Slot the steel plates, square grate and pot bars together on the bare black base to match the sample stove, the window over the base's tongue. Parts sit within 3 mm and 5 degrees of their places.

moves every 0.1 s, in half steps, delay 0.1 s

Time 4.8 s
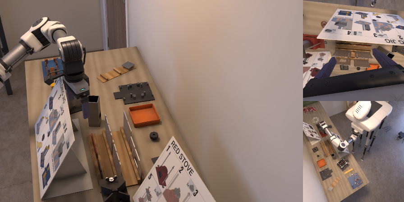C538 R435722517501600500444501583110e394688594

hold
R500494500
R500482500e500482500
R500464500e500464500
R500450500e500452500
R500446500e500450498
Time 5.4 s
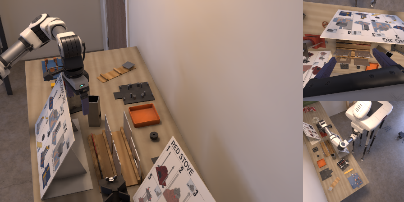C538 R435716517501600500445501583110e394684594

R500450500e500452498
R500456500e500456500
R500466500e500460502
R500482500e500474502
hold
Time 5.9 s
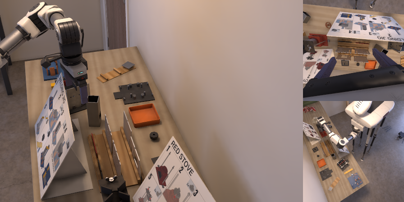C538 R435705517501600500445501583110e394672594

hold
hold
hold
hold
B505504493
B516511479
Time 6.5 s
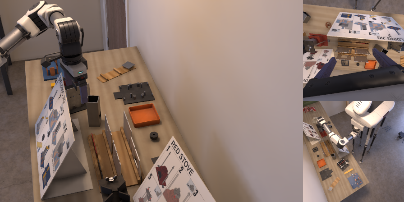C538 R435705517501600500445500583110e394671594

B529520461
B540527446
B547532437
B550533435
B547531439
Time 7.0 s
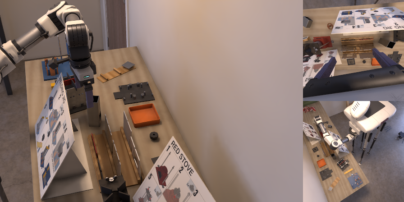C538 R443705511501600500459500591110e413671594

B539526448
B528519461
B515510479
hold
hold
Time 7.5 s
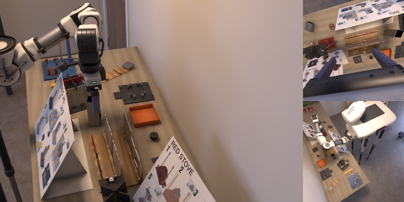C538 R450705505501600500473500596110e435671591

hold
hold
hold
hold
hold
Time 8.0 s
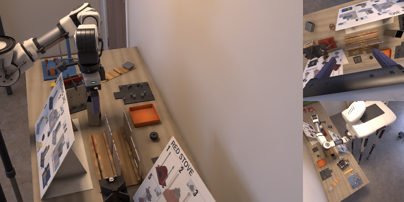C538 R450705505501600500473501596110e434671591

R502502514500490500460
R504506532500480500460
R507512550500470500460
R509518558500464500500
R509524560500462500460
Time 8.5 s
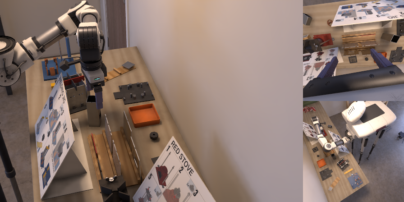C538 R451706512501600500458501591092e432671597

R509528560500462502460
R509532558500460502460
R508536554500460500500
R507542550502460500500
R506546548502460500500
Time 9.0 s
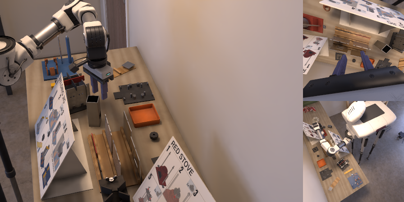C538 R453715527501600500429501570034e424674610

R507550544500460500500
R506552540500462500500
R505554534500462500500
R504558530500460500500
R503560526500460500500
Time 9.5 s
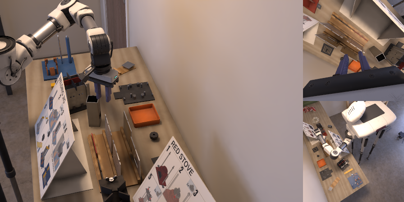C538 R455728537501600500409500541030e417677619

R502562522500460500500
R503562520500460500500
R502564516500460500500
R502564514500460500500
R501564510500462500500
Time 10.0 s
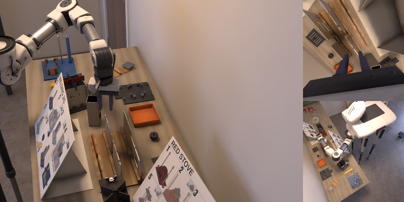C538 R456747543500600500400500502030e414682624

R501562506500462500500
R501558504500464500500
R500546502500472500500
R500532502500482500500
R500516500
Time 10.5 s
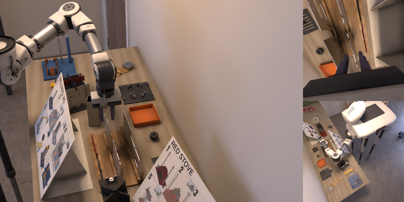C538 R456759544500600500403500475030e416685624

R500506500500496500500
hold
R500500500500500500500
R498502500
R497514503500502498500
R495530503
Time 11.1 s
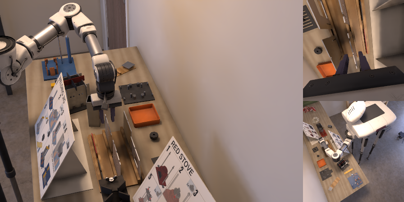C538 R456761544500600500404500473030e416686624

R497544503
R500548500
R500542500
R500530500
R500516500
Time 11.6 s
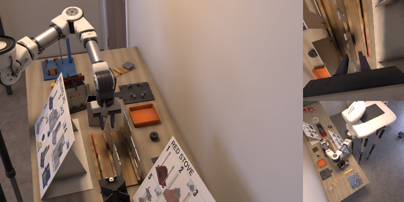C538 R455771545500600500404500474030e417691625

hold
hold
R500500500500502500470
hold
R500500500500500500500
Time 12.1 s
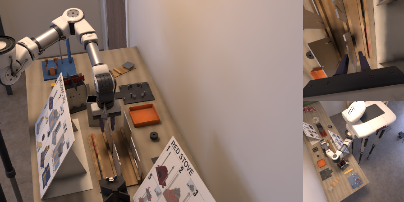C538 R455773545501600500403501474030e417692625

hold
hold
hold
R500494500
R500472500
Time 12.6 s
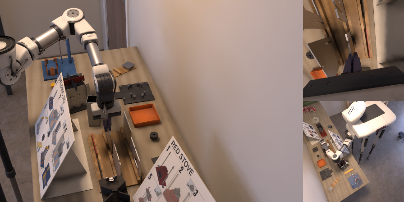C538 R455773545501600500403501474003e417692625

R500444500
R500414500
R501394504500498500500
R504388517500484500500
R509394537500470500500
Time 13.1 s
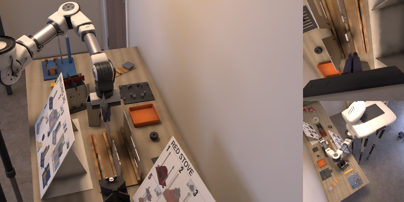C538 R455757545501600500404500474003e414684625

R514412562500464500500e447470526
R519428582500462500500e447506536
R522444595500462500500e446516539
R524456603500462500500e444508533
R525466607502462500500e445496527
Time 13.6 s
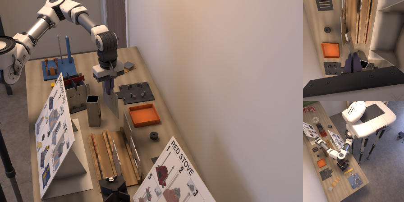C538 R459736562501600500416500446003e401679632

R526474609502462500500e448494522
R526482609500462500500e453494518
R526488611500462500500
R526496611500464500500
R526502611502464500500
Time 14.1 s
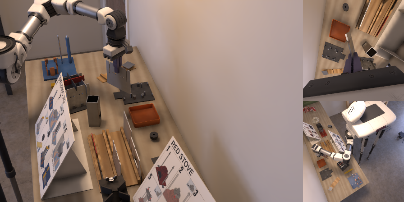C538 R466730590500600500439500420003e388679638

R526508611502462500500
R524512611500462500500
R524522609500462498500
R523530608501462498500
R524540601502462500500
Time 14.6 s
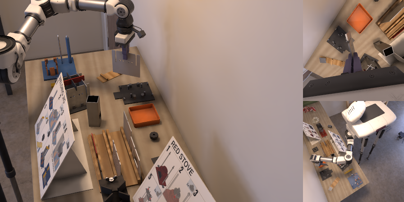C538 R472733619501600499469500405003e384681640

R525550597500464500500
R522566587500464500500
R518578578500462500500
R515586558502464500500
R510590541502466500500
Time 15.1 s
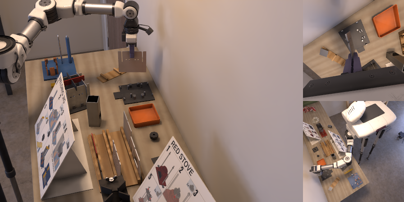C538 R478748644500600499503499400003e387690641

R507576521500474500500
R504552507500482500500
R502524500
hold
hold
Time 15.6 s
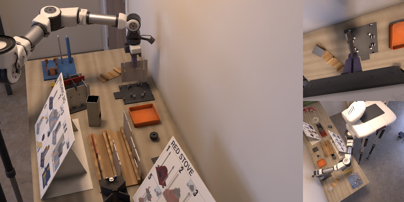C538 R479765650500600500523500403003e389698642

hold
hold
R500498498500498500500
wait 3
R498504500
R496514501
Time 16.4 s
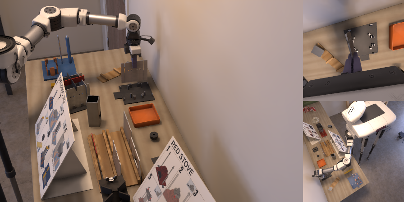C538 R479765649500600500524500403003e389698642

R496520501
R498520500
R498520500
R500522500
R500522500
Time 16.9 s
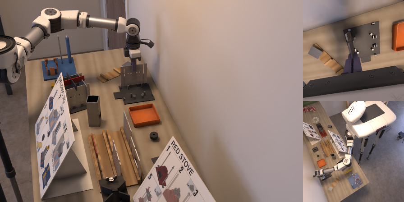C538 R479770650500600500524500403003e388700642

R500518500
R500510500
hold
hold
R500502498500502500527
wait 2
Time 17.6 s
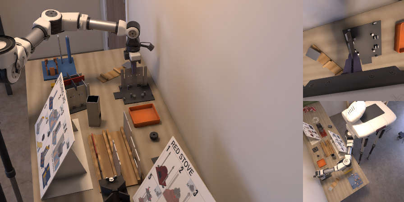C538 R479774650500600500524500403003e389702642

hold
R500502500500500498500
hold
hold
hold
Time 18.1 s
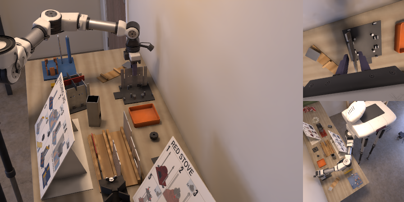C538 R479774650501600500523500403030e388702642

R500486500
R500462500
R497438488500506500500
R496422470500516500500
R495426441500524502500
R493444415500528502500
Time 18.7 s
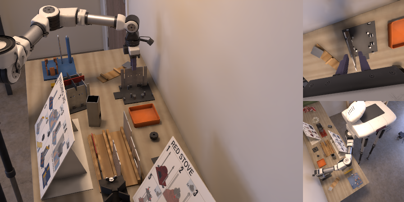C538 R478763647501600500519500402030e387697642

R491464399500532500500
R491474393500532500500
R491480391498532500500
R491484391499534502500
R491486391500534500500e522494490
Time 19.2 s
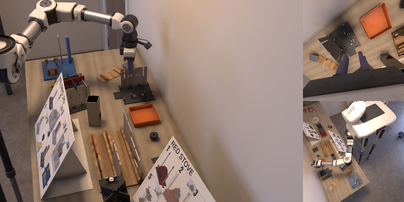C538 R476753622501600501491501400030e387689641

R490490389500532500500e526498489
R490492389498532500500
R489494391499532502500
R491496391500532502500
R490498389500532500500
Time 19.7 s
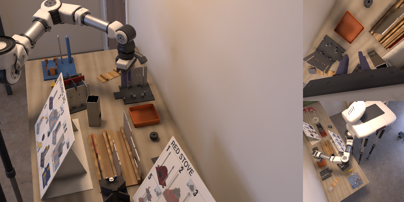C538 R473750593501600500462501407030e394688638

R490498389498532500500
R491500391498534500500
R491502391500534500500
R491502391500532500500
R491504391500532500500
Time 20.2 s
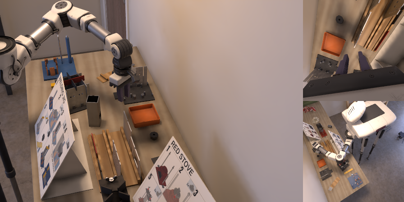C538 R471750564501600500437501423030e408687630

R491506391500532500500
R491508391500532500500
R491510391498532500500
R491512391498532500500
R491516391500532500500
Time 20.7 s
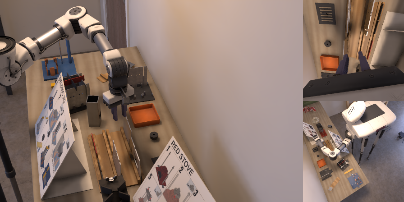C538 R468751536501600501417501444030e425687615

R491520393500532500500
R491526399500532500500
R494530419498526500500
R495530448498520500500
R497524474
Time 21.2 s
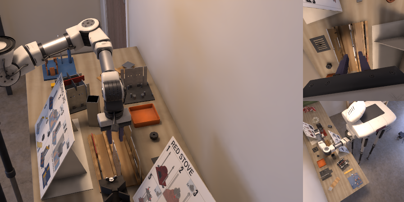C538 R466757509500600501405500469030e439690595

R499512490500504498500
hold
hold
R500514500
R500532500
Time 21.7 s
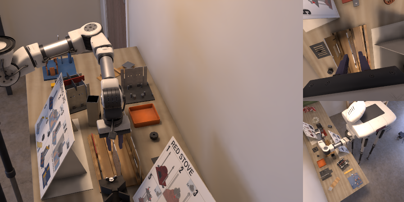C538 R466760506501600500403501474030e441692593

R498548500
R500550500
R500544500
R500532500
hold
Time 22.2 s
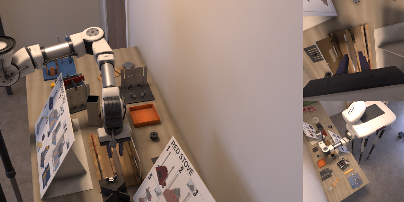C538 R466771506501600500403501474030e442697592

R500504500
hold
R500500500500500500470
hold
hold
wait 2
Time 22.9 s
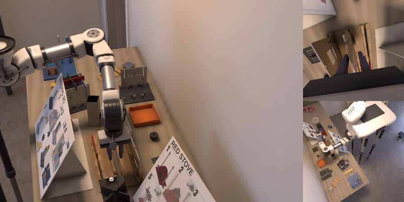C538 R466773506501600500404501474023e442698592

hold
hold
hold
R500486500
R500460500
R502428508500494500500e491472513
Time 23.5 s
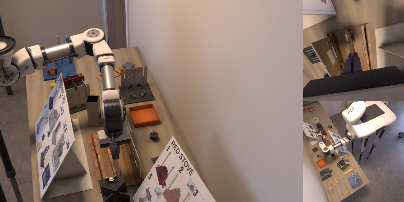C538 R466772506501600501404501474003e442698592

R503406520500480500500
R506398540500470498500
R510406563500466498500
R513422583500464500500
R514438595500464502500
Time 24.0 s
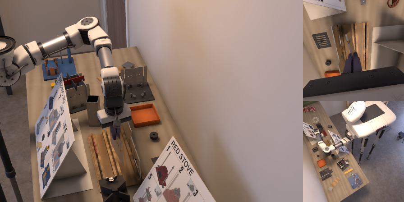C538 R467750514502600500410502457003e436687600

R516450601500466500500
R517460605500466500500
R516468610500466500500
R516474611500466500500
R519480613500466500500
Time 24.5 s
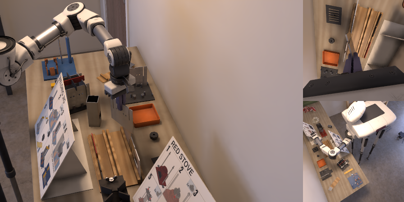C538 R471738540501600500428501431003e422681617

R519486613500464500500
R517494613500464500500
R517498613500466500500
R517502613500466500500
R519506613502466500500
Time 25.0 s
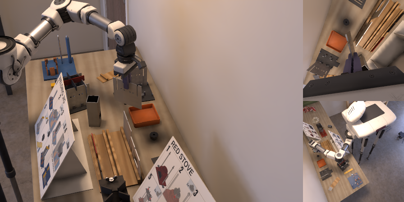C538 R476736573501600500456500410003e404681631

R518512611502466500500
R518518611500466500500
R516526610500466500500
R516532610500466500500
R516542603500464500500
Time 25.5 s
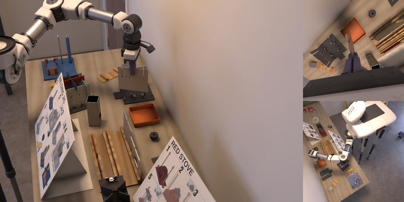C538 R480740599501600500482500402003e397684636

R515552597500464500500
R514566585502466500500
R510576570502468500500e497548511
R508576547500472498500e498546509
R504562524500480498500e503536505
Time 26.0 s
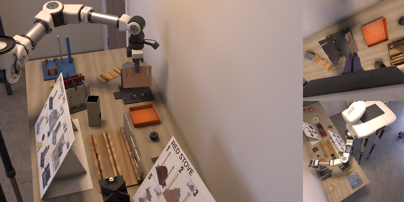C538 R484755623501600500513500401003e394692639

R502536508500488500500e502516501
R500514500e500504500
Re500502500
hold
hold
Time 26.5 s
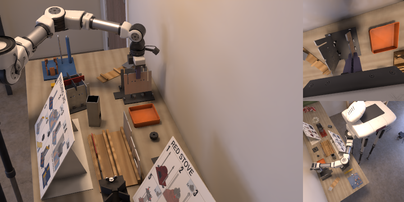C538 R484765626501600500524500403003e394697640

R501506498
R501514498500500502500
R502520500
R500520500
R500520500
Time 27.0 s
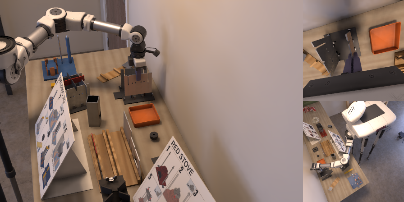C538 R485768626500600500524500403003e395699639

R498522500
R500522498
R500518500
R500508500
hold
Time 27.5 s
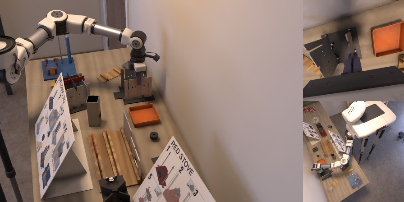C538 R485773626500600501524500403003e396702640

hold
R500504498500500500527
hold
hold
hold
hold
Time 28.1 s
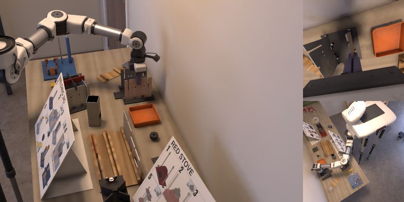C538 R485774626500600501524501403007e396702639

hold
R498494500
R500474500
R501450498
R500436475500512500500
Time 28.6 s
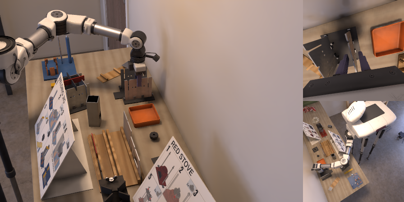C538 R485772626500600500524500403030e396701640

R499436449500524500500
R501450423500532500500
R501468409500536500500
R501480401500538500500
R501484399500540500500
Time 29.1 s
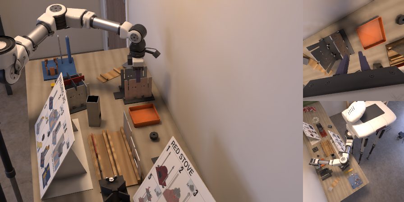C538 R485758612500600501503501400030e398694638

R501488399500540500500
R500490397498538500500
R500492397498538500500
R500494397500538500500
R499496399500538500500
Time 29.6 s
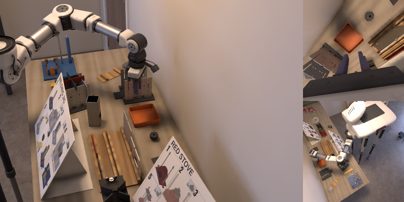C538 R485755585501600500468501405030e407691632

R499498399500538502500
R501498399500538502500
R500498397500538500500
R500500397498538500500
R500502397498538500500
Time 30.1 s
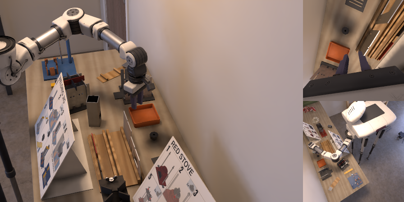C538 R485754558500600501438501422030e420691622

R501504399500540500500
R501504399500540498500
R501506399500538498500
R501508399500536500500
R502512402500536500500
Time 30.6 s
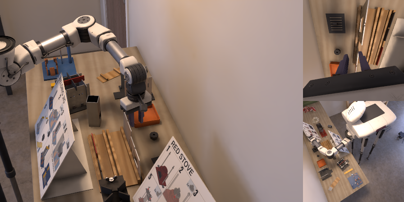C538 R485755532501600501415501448030e433692606

R502516411498534500500
R502520434498528500500
R500520459500518500500
R499512482500508498500
hold
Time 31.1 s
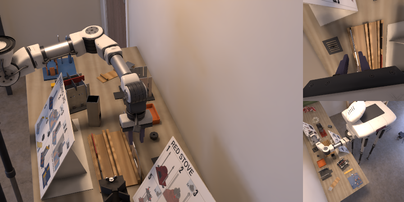C538 R485760512500600501404500472030e442695591

R500500500
R500500500500500500500
R500504500
R500516502
R500532502
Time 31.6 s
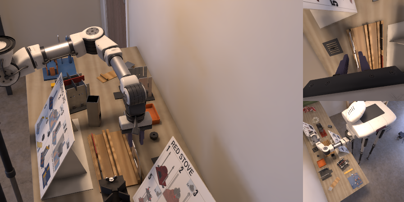C538 R485761511501600501404501473030e442696591

R500546502
R500552500
R500544500
R500532500
R500516500
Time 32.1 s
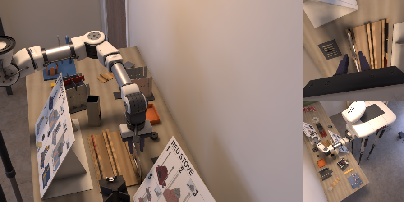C538 R485771511501600501404501473030e443701591

hold
hold
R500500500500500500470
hold
hold
hold
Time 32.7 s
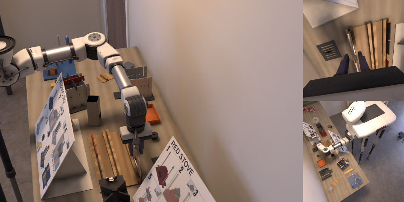C538 R485773511501600501404501473013e443702591

hold
hold
R500496500
R500474500e499494502
R501448504
R509424518
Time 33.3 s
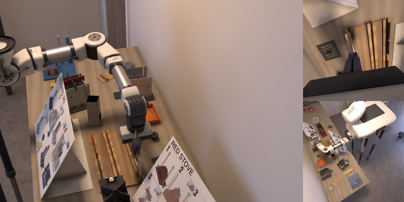C538 R485772511501600501404501473003e443702591

R518412539500502500500
R527420563
R529436581
R530450592
R527456598
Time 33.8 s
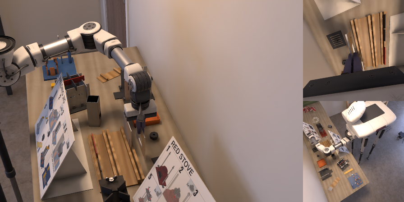C538 R490753523501600500403501474003e438693598

R522464602
R517468605
R513472606
R509474607500502500500
R503478607
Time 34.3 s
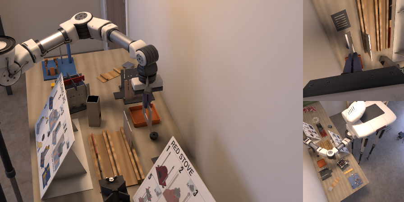C538 R495744550501600500403501474003e429689612

R497480608
R492482607
R488484608
R482486608
R478488607
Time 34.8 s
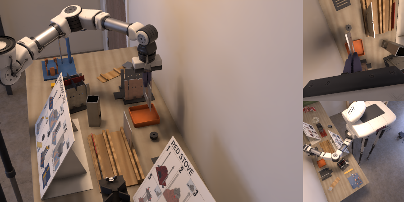C538 R494739578501600500403501475003e416688624

R473490606
R469492605
R462494603500502500500
R457496600
R453500599
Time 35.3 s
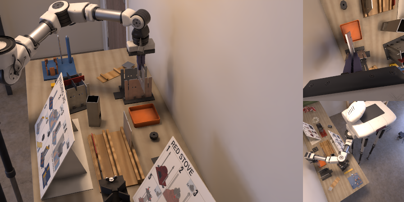C538 R487737606501600500403501476003e401688635

R448502596
R447506590
R446510580
R457514558
R472516536
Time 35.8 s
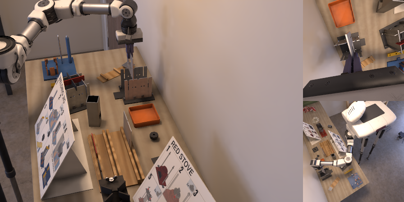C538 R474738630501600500403501476003e384690642

R487510516
hold
hold
R498508499
R498518499
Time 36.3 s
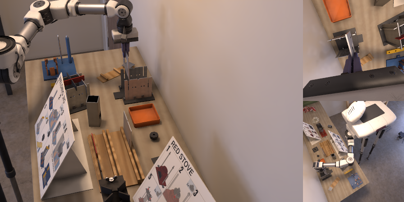C538 R470741635501600501403501476003e380692644

R498524500500498502500
R500526500
R500534500e501526504
R500542500e499530504
R498552500
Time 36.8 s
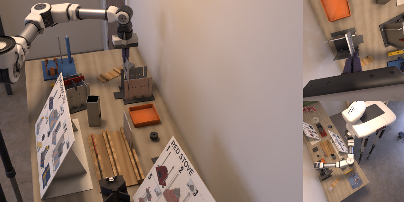C538 R470750635500600501403500475003e380697644

R498554499
R500544498
R500534500
R500534500
R500540500
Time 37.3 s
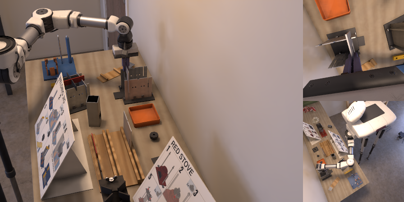C538 R470761635500600501403500475003e380702645

R500550500
R500552500
R500544500
R498528499
R498512500
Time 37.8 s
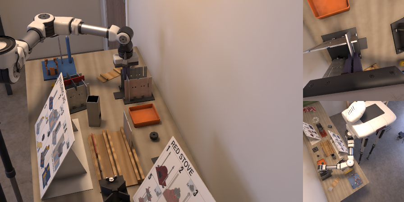C538 R470773635500600501403500475003e380708645

hold
R500504500500500500500
hold
R500504500500500500527
hold
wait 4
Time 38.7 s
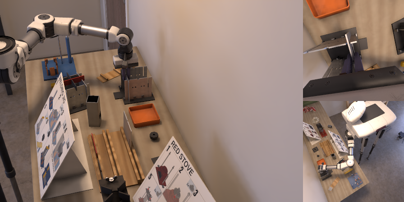C538 R470774635500600501403500476016e380709645

hold
hold
R500496500
R500478500
R499454496
R500434477
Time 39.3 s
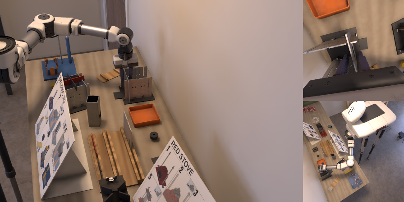C538 R470773635500600501403500476030e380708645

R503428454
R504444427
R505462408
R507478397
R506484393500498500500
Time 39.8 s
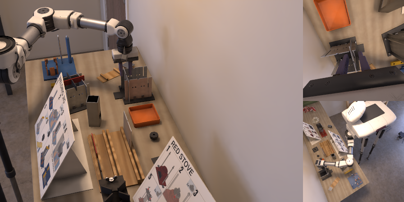C538 R471758621500600501403501476030e383700644

R506488393
R504490394e546500484
R504494394e551504481
R506498393e556496475
R508500395e560494470
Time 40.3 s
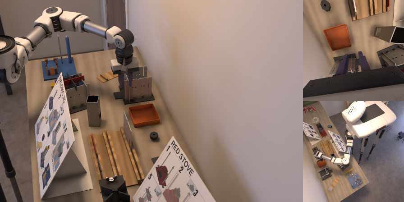C538 R472755590501600501403501475030e397697639

R506502393
R506504393498498500500
R506508395
R505512400
R504518410500500500500
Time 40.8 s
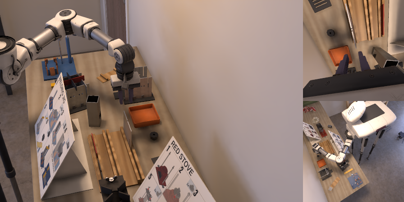C538 R474756565500600501404501474030e411697631

R503522433
R502522460
R501514481
hold
hold
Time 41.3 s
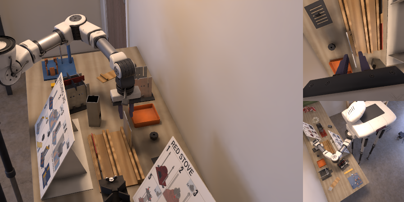C538 R474760550500600501404501474030e421698623

hold
hold
R500516500
R500534500
R500548500
R500550500
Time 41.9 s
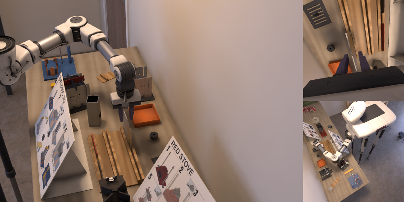C538 R474765550500600501404501474030e421700623

R500542500
R500530500
R500516500
hold
hold
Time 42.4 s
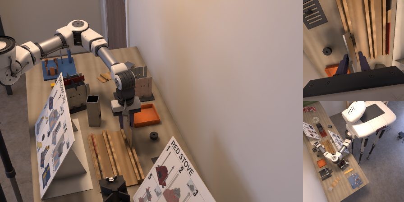C538 R474773550500600501404501474030e421704623

R500500500500500500470
hold
hold
hold
hold
hold
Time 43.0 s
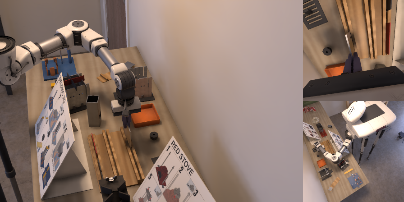C538 R474773550500600501404501474003e421705623

R500496500
R500476500
R501448504
R502420516
R506406531e477462516
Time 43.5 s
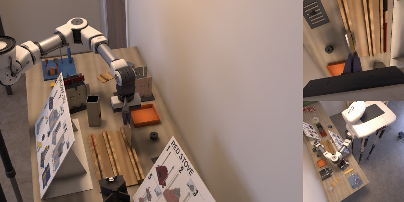C538 R474767551500600501404500474003e421702623

R512412555
R517426574
R520440588500502500500
R520450594
R519460600
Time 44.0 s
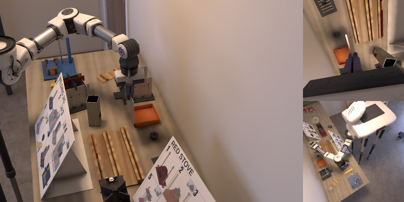C538 R478747568500600500403500475003e413694629

R522466602
R522472604
R522476604
R520480604
R522482604500502498500
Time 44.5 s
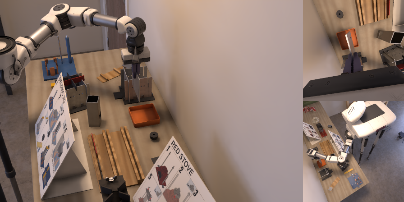C538 R484740595500600500403500475003e403691634

R523484606
R523488606
R521492606502500500500
R521498606
R522504602
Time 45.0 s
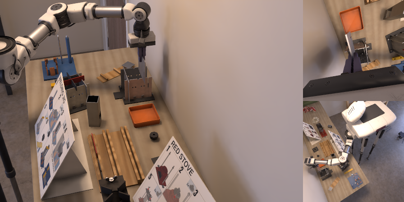C538 R489737622500600500403500476003e400691636

R519508592
R515514568
R510518541
R504512517
R501504506500502500500
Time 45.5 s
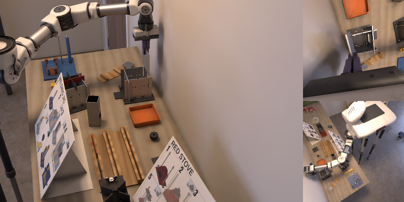C538 R493741641500600500403500476003e403694635

R500498500
hold
hold
hold
R499506496502498500500
R497516497
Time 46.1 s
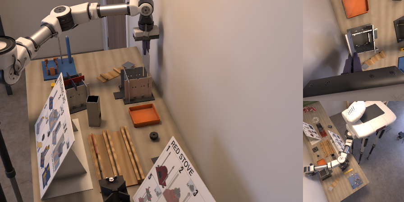C538 R493741641500600500403500476003e403694635

R497524497
R500526500
R500534500
R500544500
R500552500
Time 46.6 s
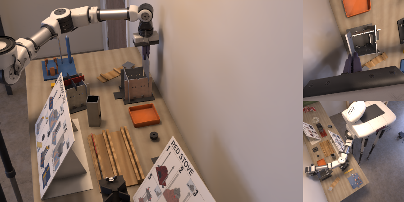C538 R493749640500600501403501476003e402697636

R500552498
R498542499
R500532500
R500532500
R500540500
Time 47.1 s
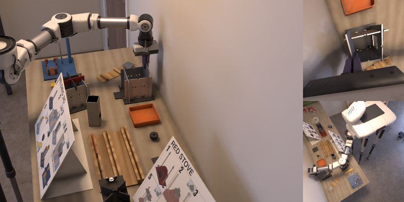C538 R493761640501600501403501476003e402703637

R500548500
R500552498
R500542498
R498528499
R500512500
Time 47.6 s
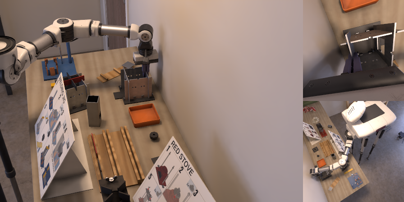C538 R493773640500600502403501476003e402709637

hold
hold
R500502498500500500527
hold
hold
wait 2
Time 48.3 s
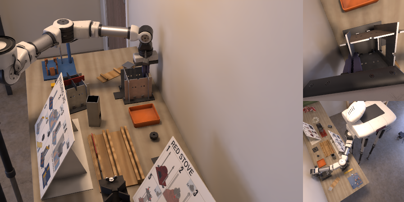C538 R493774640501600501403501476010e402710637

hold
R499496502
R500474502
R498448499500502500500
R485424483500510500500
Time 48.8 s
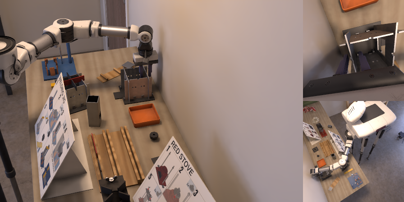C538 R493772640500600501403501476030e402709637

R466418465500518502500
R453426444500524500500
R442444426500528500500e455480520
R438458413500528502500e457488517
R443466407499528502500e469482510
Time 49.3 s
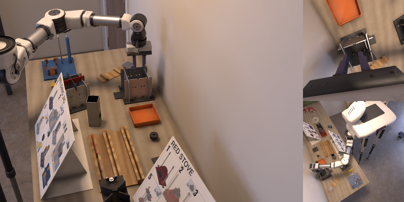C538 R484754630501600502400501492030e394700640

R448472402499528502500e479482505
R453476398499528502500
R460478393499530502500
R470482390498530500500
R479488388498530500500
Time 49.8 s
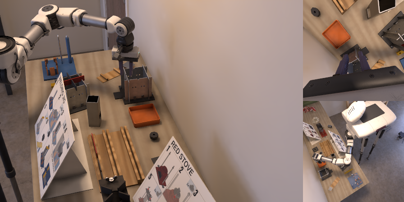C538 R471746604501600502401500517030e389696642

R487492386499528502500
R499496385499528502500
R510500386500528500500
R521504389500528500500
R530510391500528500500
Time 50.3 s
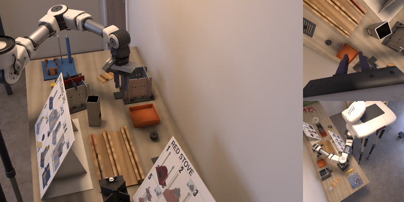C538 R469744575501600502409500542030e402694635

R541514395498528500500
R551520400498530500500
R559524407498530500500
R566530413500528500500
R572536420500528500500
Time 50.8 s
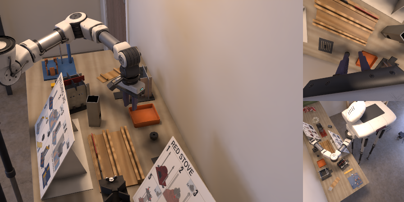C538 R480748548500600501423499564030e424695619

R576542425500528498500
R578548433500528498500
R577554439500528498500
R577564447500528498500
R573574454500528498500
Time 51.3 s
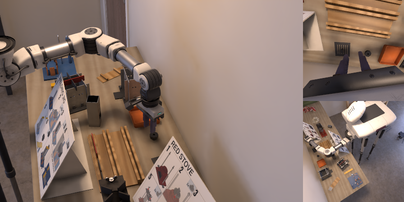C538 R499760529500600502442499581030e440701597

R561584466500528498500
R548586477500526498500
R530572488500520498500
R515554496500514498500
R506530500
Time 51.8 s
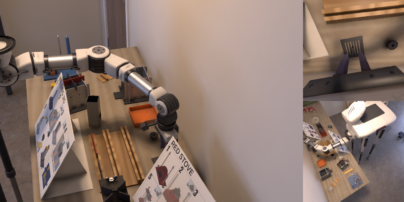C538 R513780520500600502462499593030e447712580

hold
hold
R500500502500500500500
hold
hold
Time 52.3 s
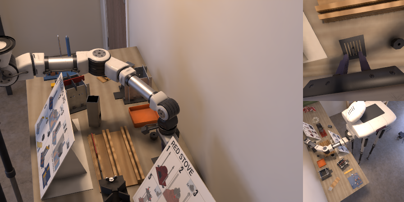C538 R514783520501600501465499594030e447714580

R498522499
R498544499500502500500
R498552499
R500540500
R500524500
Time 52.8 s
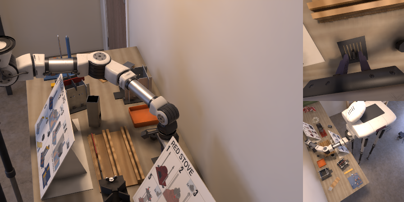C538 R514790520500600501466499594030e446717579

hold
hold
hold
R500498500500500500470
hold
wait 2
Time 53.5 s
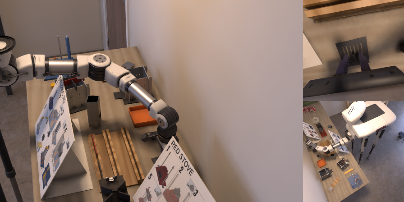C538 R514793520501600501466499594024e446719578

hold
hold
R500488502500498500500
R499464504500492500500
R494436518500482500500
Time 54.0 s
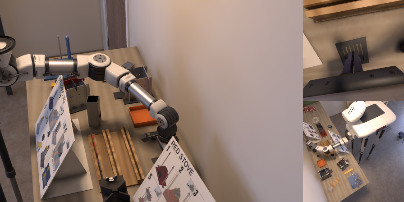C538 R514793520501600501465499594005e446719578

R488418540500474500500
R483416562500468500500
R479426580498466500500e471470580
R475440589498466500500
R473448596500466502500
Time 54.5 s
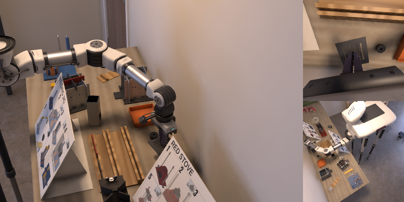C538 R510774532501600501445500583005e443709592

R471454598500464502500
R471462603500464500500
R471468604500466500500
R471470604500466500500
R471474603500466500500
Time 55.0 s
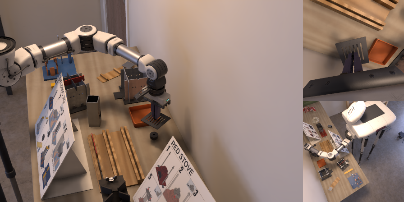C538 R503762560501600501420500560005e428702616

R471478604500466500500
R472480606500466502500
R472482606500464502500
R469484605500466500500e444496545
R470486607500466500500e439502544
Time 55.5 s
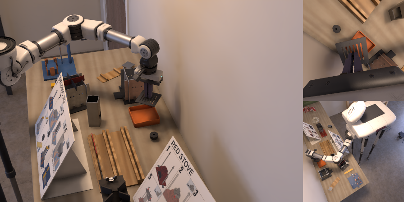C538 R496758585500600501406500535005e415700627

R472490606500466500500
R472492606500464500500
R470494607500466500500
R470496607500466500500
R471500604502466500500
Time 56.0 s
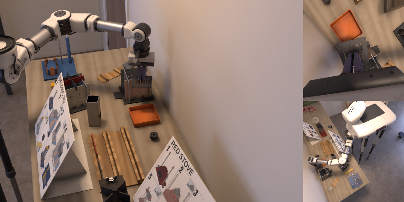C538 R488755613500600500400500504005e400700637

R472506600502468500500
R476512585500472500500
R484516558500480500500
R491514531500488500500
R497506513
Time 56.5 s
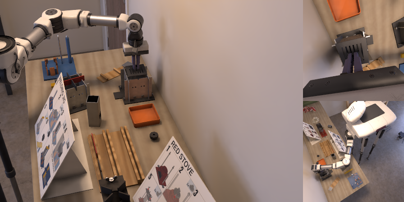C538 R482758636500600501402500478005e391701642

hold
hold
hold
R501510498502500500500
R501520498
R500526498
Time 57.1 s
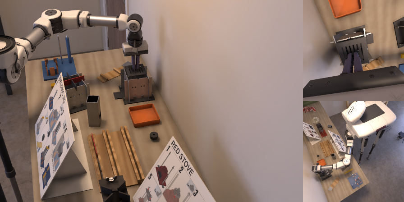C538 R481759638501600501403501476005e390701642

R500528500
R500538500
R500550500
R500560500
R500564500
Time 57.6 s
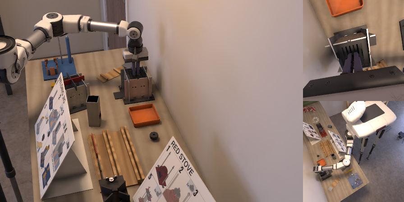C538 R481769637500600502403501476005e391706642

R500562500
R500558500
R500544500
R500530500
R500514500
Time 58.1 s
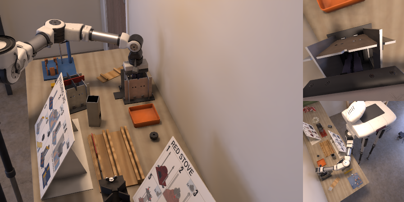C538 R482784638500600502403501476005e391714641

hold
hold
R500502500500500500525
hold
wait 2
R500500500
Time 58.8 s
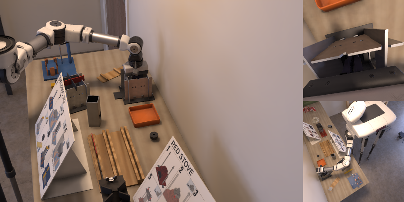C538 R482786638500600501403500476014e392715641

hold
R500484500
R500460500
R500432500
R500406500
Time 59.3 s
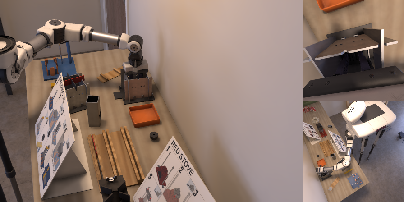C538 R482783638500600501403501476030e391713641

R497398488e494452501
R492404467e494460501
R486426438500500502500
R482446414
R476470397
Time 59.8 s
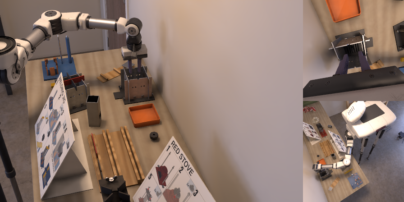C538 R480759631501600502403501476030e390701642

R477476392
R476482391
R476486389
R476490391
R476492391498498500500
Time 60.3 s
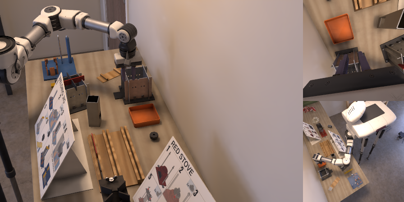C538 R474753603501600502403501476030e391697641

R476494389
R474496389
R474500389
R476502391
R476504391
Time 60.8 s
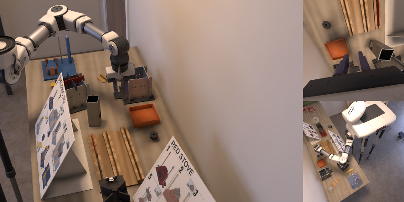C538 R467752572501600501403501475030e404694634

R476506391500498502500e564500459
R476510391
R476512391
R476516391
R477520392
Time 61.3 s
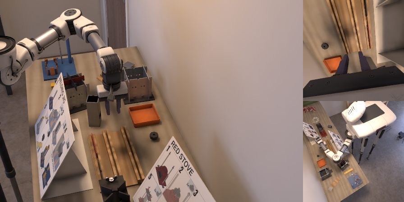C538 R461754546500600502403500474030e418693624

R477526394
R478532396
R478542398
R479550402500498498500
R480562414e547536424
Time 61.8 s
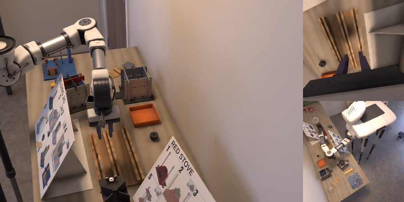C538 R455761518500600502403500474030e435695605

R484574430
R490574453
R494558475
R498536492
R500516498
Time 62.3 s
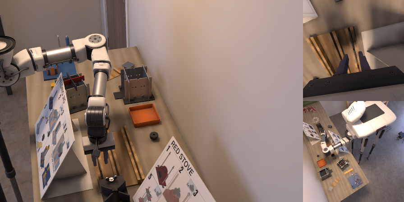C538 R451778502501600502404501473030e443704590

hold
hold
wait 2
R500522500
R501544498498500500500
R501550498
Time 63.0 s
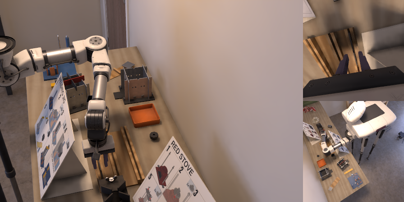C538 R451782502501600501404501473030e443706590

R500542500
R500524500
hold
R500500500
R500500502500500500470
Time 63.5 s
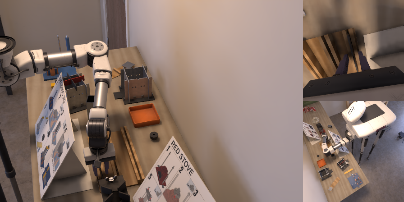C538 R451790502500600501404501473030e444711589

hold
R500500500
hold
hold
hold
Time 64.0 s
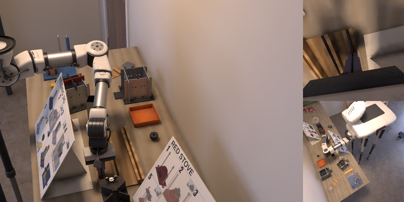C538 R451790502500600501404501473002e444711590

R500496500
R500474502
R502446508
R506426530
R512418555
R518426578
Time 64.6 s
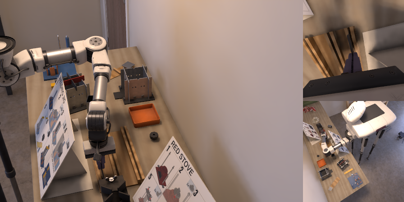C538 R452781504501600500404501474002e442705593

R519440592
R522452602e442478587
R523460606
R523466606
R523470606500502500500
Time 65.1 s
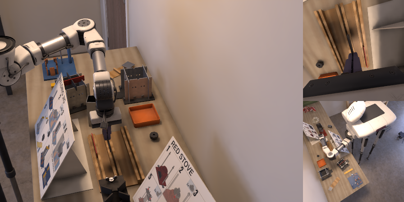C538 R457766528501600500404501473002e429697614

R523474608
R524478611
R524480611
R524482609
R524484609
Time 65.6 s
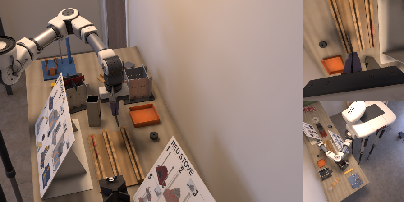C538 R464759557501600500403501474002e410694630

R526484611
R526486611500502500500
R524490609
R524492609
R524492611
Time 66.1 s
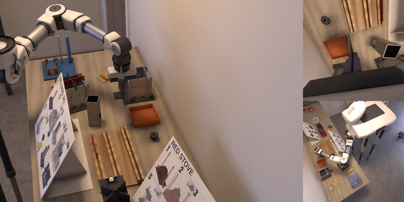C538 R471755588500600500403500475002e394694639

R527494613
R525496613
R524500611
R524502611
R525506607
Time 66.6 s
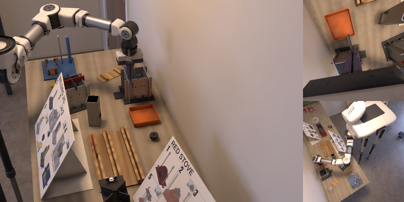C538 R476754615500600500403500475002e389695641

R523510599501502498500
R517516574
R510518549
R505512521
hold
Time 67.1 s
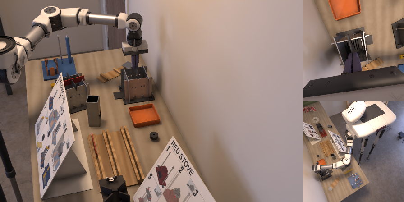C538 R481757637501600500403501476002e390698642

hold
R500498500
R502500500
R502508500
R501518498500500502500
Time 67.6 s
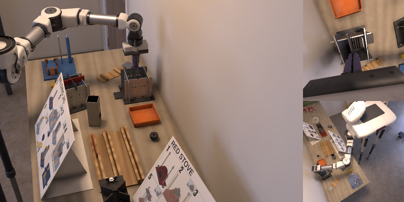C538 R482758638501600501403501476002e390699641

R500524500
R500526500
R500524500
R500520500
R500512500
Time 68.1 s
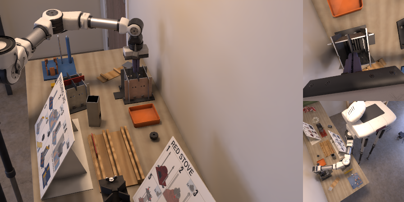C538 R482764638500600501403500476002e391701641

hold
hold
R500504500500500500528
hold
hold
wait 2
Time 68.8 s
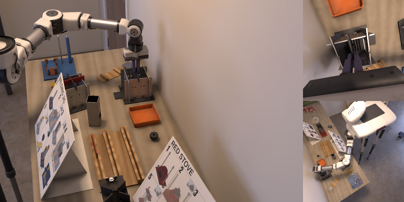C538 R482765638500600501403500476014e391702641

hold
hold
hold
R500486500
R500462498
R492440485
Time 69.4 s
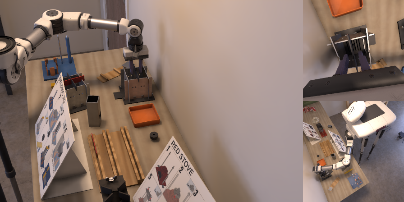C538 R482764638500600501403500476030e391702641

R482426463
R472426439e480468503
R466436422e480472503
R459454411e480470501
R455466406499498502500e482474501
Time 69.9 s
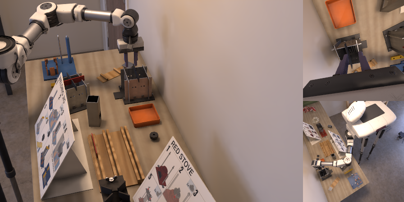C538 R476746624501600501403501476030e387693642

R454474402
R456480402
R454488400
R454494400
R453500398500498500500
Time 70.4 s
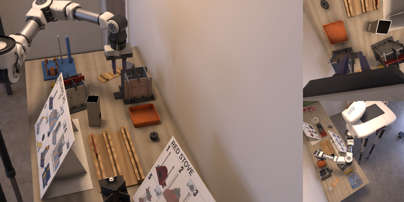C538 R463741596500600501403501475030e384687641

R455506398
R456514400
R456522402
R455530406
R458538408
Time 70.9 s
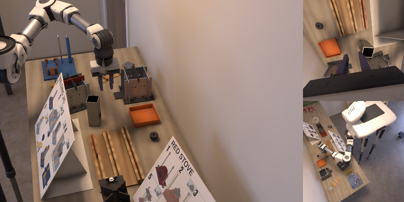C538 R452744573501600502403501474030e389684639

R459548411
R462560417499498502500
R467572428
R472582439
R477590452e552546478
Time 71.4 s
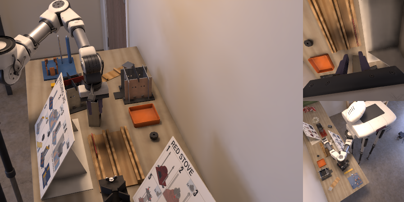C538 R442760552500600501404500473030e403687633

R483592467e543554483
R491582480
R496562491
R499538496
hold
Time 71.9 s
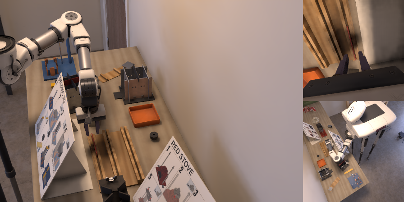C538 R439780545500600501404500473030e413698629

R500502500
hold
hold
R500522502500500498500
R500542502
R499550502
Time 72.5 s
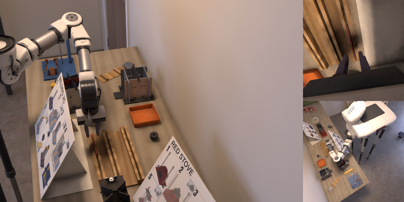C538 R439782545500600501404500474030e414700629

R500542500
R500524500
hold
hold
R500500500500500500470
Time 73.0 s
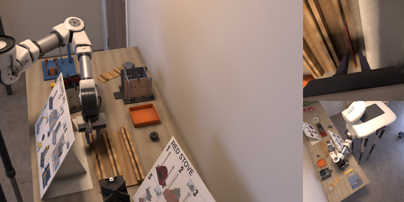C538 R439791546501600501404501474030e415704628

hold
hold
hold
hold
hold
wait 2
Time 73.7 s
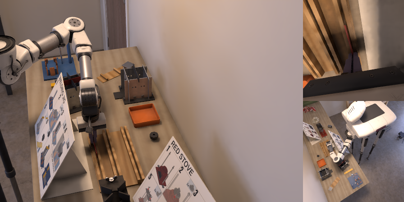C538 R439791546501600501404501474002e415704628

R500496500
R500476500500496500500
R500450502500492500500
R503422505500482498500
R505404511500470500500
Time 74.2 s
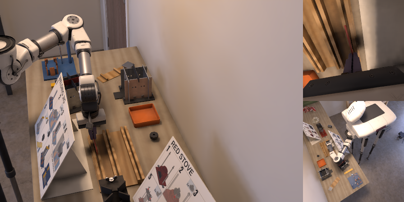C538 R439784546501600500405501470002e414702629

R508398523500464500500
R515400533500462500500
R520406546500462500500
R525414556500462500500e442464523
R528426567500464500500
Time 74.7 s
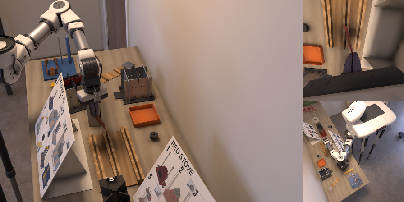C538 R443758554501600500419501441002e403688634

R532434578500462500500
R536446586500462500500
R537456590500462500500
R538468593500464500500
R541474597500464500500
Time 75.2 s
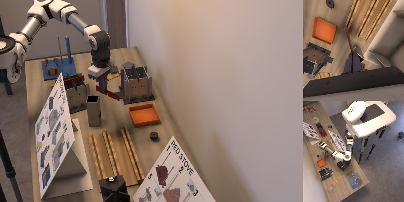C538 R452743575501600500444501417002e388682639

R542484599502464500500
R542490599502462500500
R540498599502462500500
R540502601500462500500
R540510599500464498500
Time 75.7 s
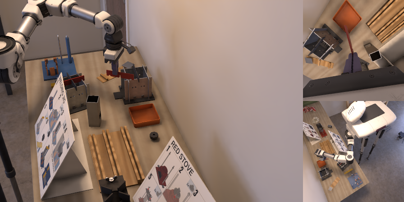C538 R462740601501600500475501403002e380681641

R542516599500464498500
R541522597502464500500
R539528595502462500500
R537536588502464500500
R532542576501468498500
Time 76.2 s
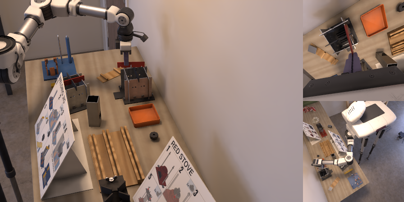C538 R472746627500600500508500400002e382685642

R524542552501476498500
R513536528500482500500
R505520511
hold
R502500500
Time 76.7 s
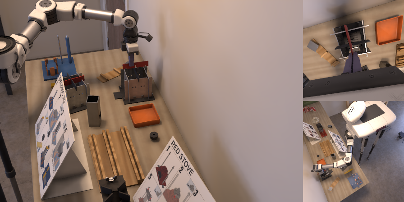C538 R476754637500600500524500403002e386690642

hold
hold
R500508498502500500500
R501518498502500501500
R501524498
R502526500
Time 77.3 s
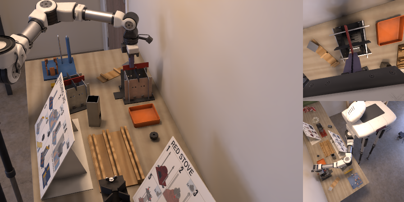C538 R477757636500600501524501403002e386691642

R500530500
R498532500
R500530500
R500524500
R500514500
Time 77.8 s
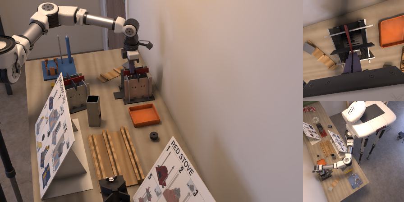C538 R477764636500600501524501403002e387694642

hold
hold
R500502500500500500528
hold
hold
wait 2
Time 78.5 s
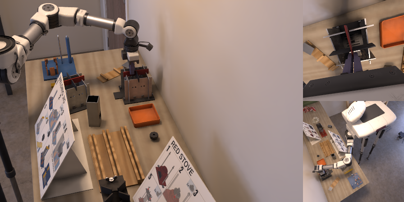C538 R477765636500600501524501403012e387695642

hold
hold
hold
R500486500
R500464498
R488438493
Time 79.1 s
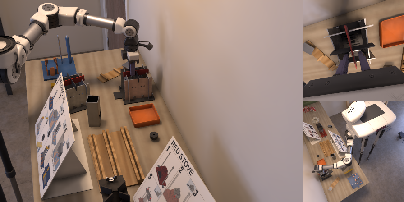C538 R477763636500600501524501403030e387695642

R468420481
R448418468
R431430458e437462506
R422444454
R420456452
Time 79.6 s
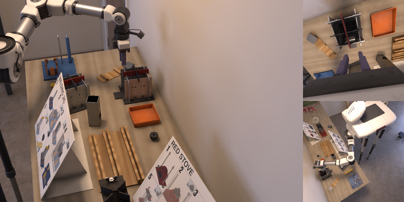C538 R465745629500600502524502403030e377684643

R429466456
R446480466
R468490479
hold
R498500499
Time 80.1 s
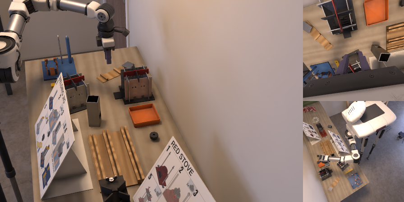C538 R451738621500600502524502403030e363678643

hold
hold
hold
hold
hold
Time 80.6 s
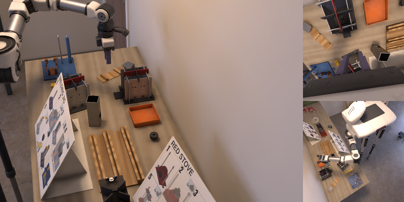C538 R451738621500600501524501403030e363678643

hold
hold
hold
hold
hold
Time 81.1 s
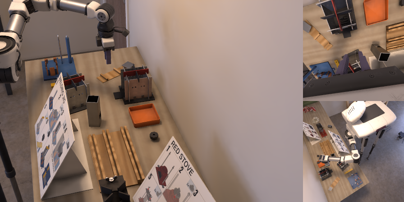C538 R451738621500600501524501403030e363678643

done
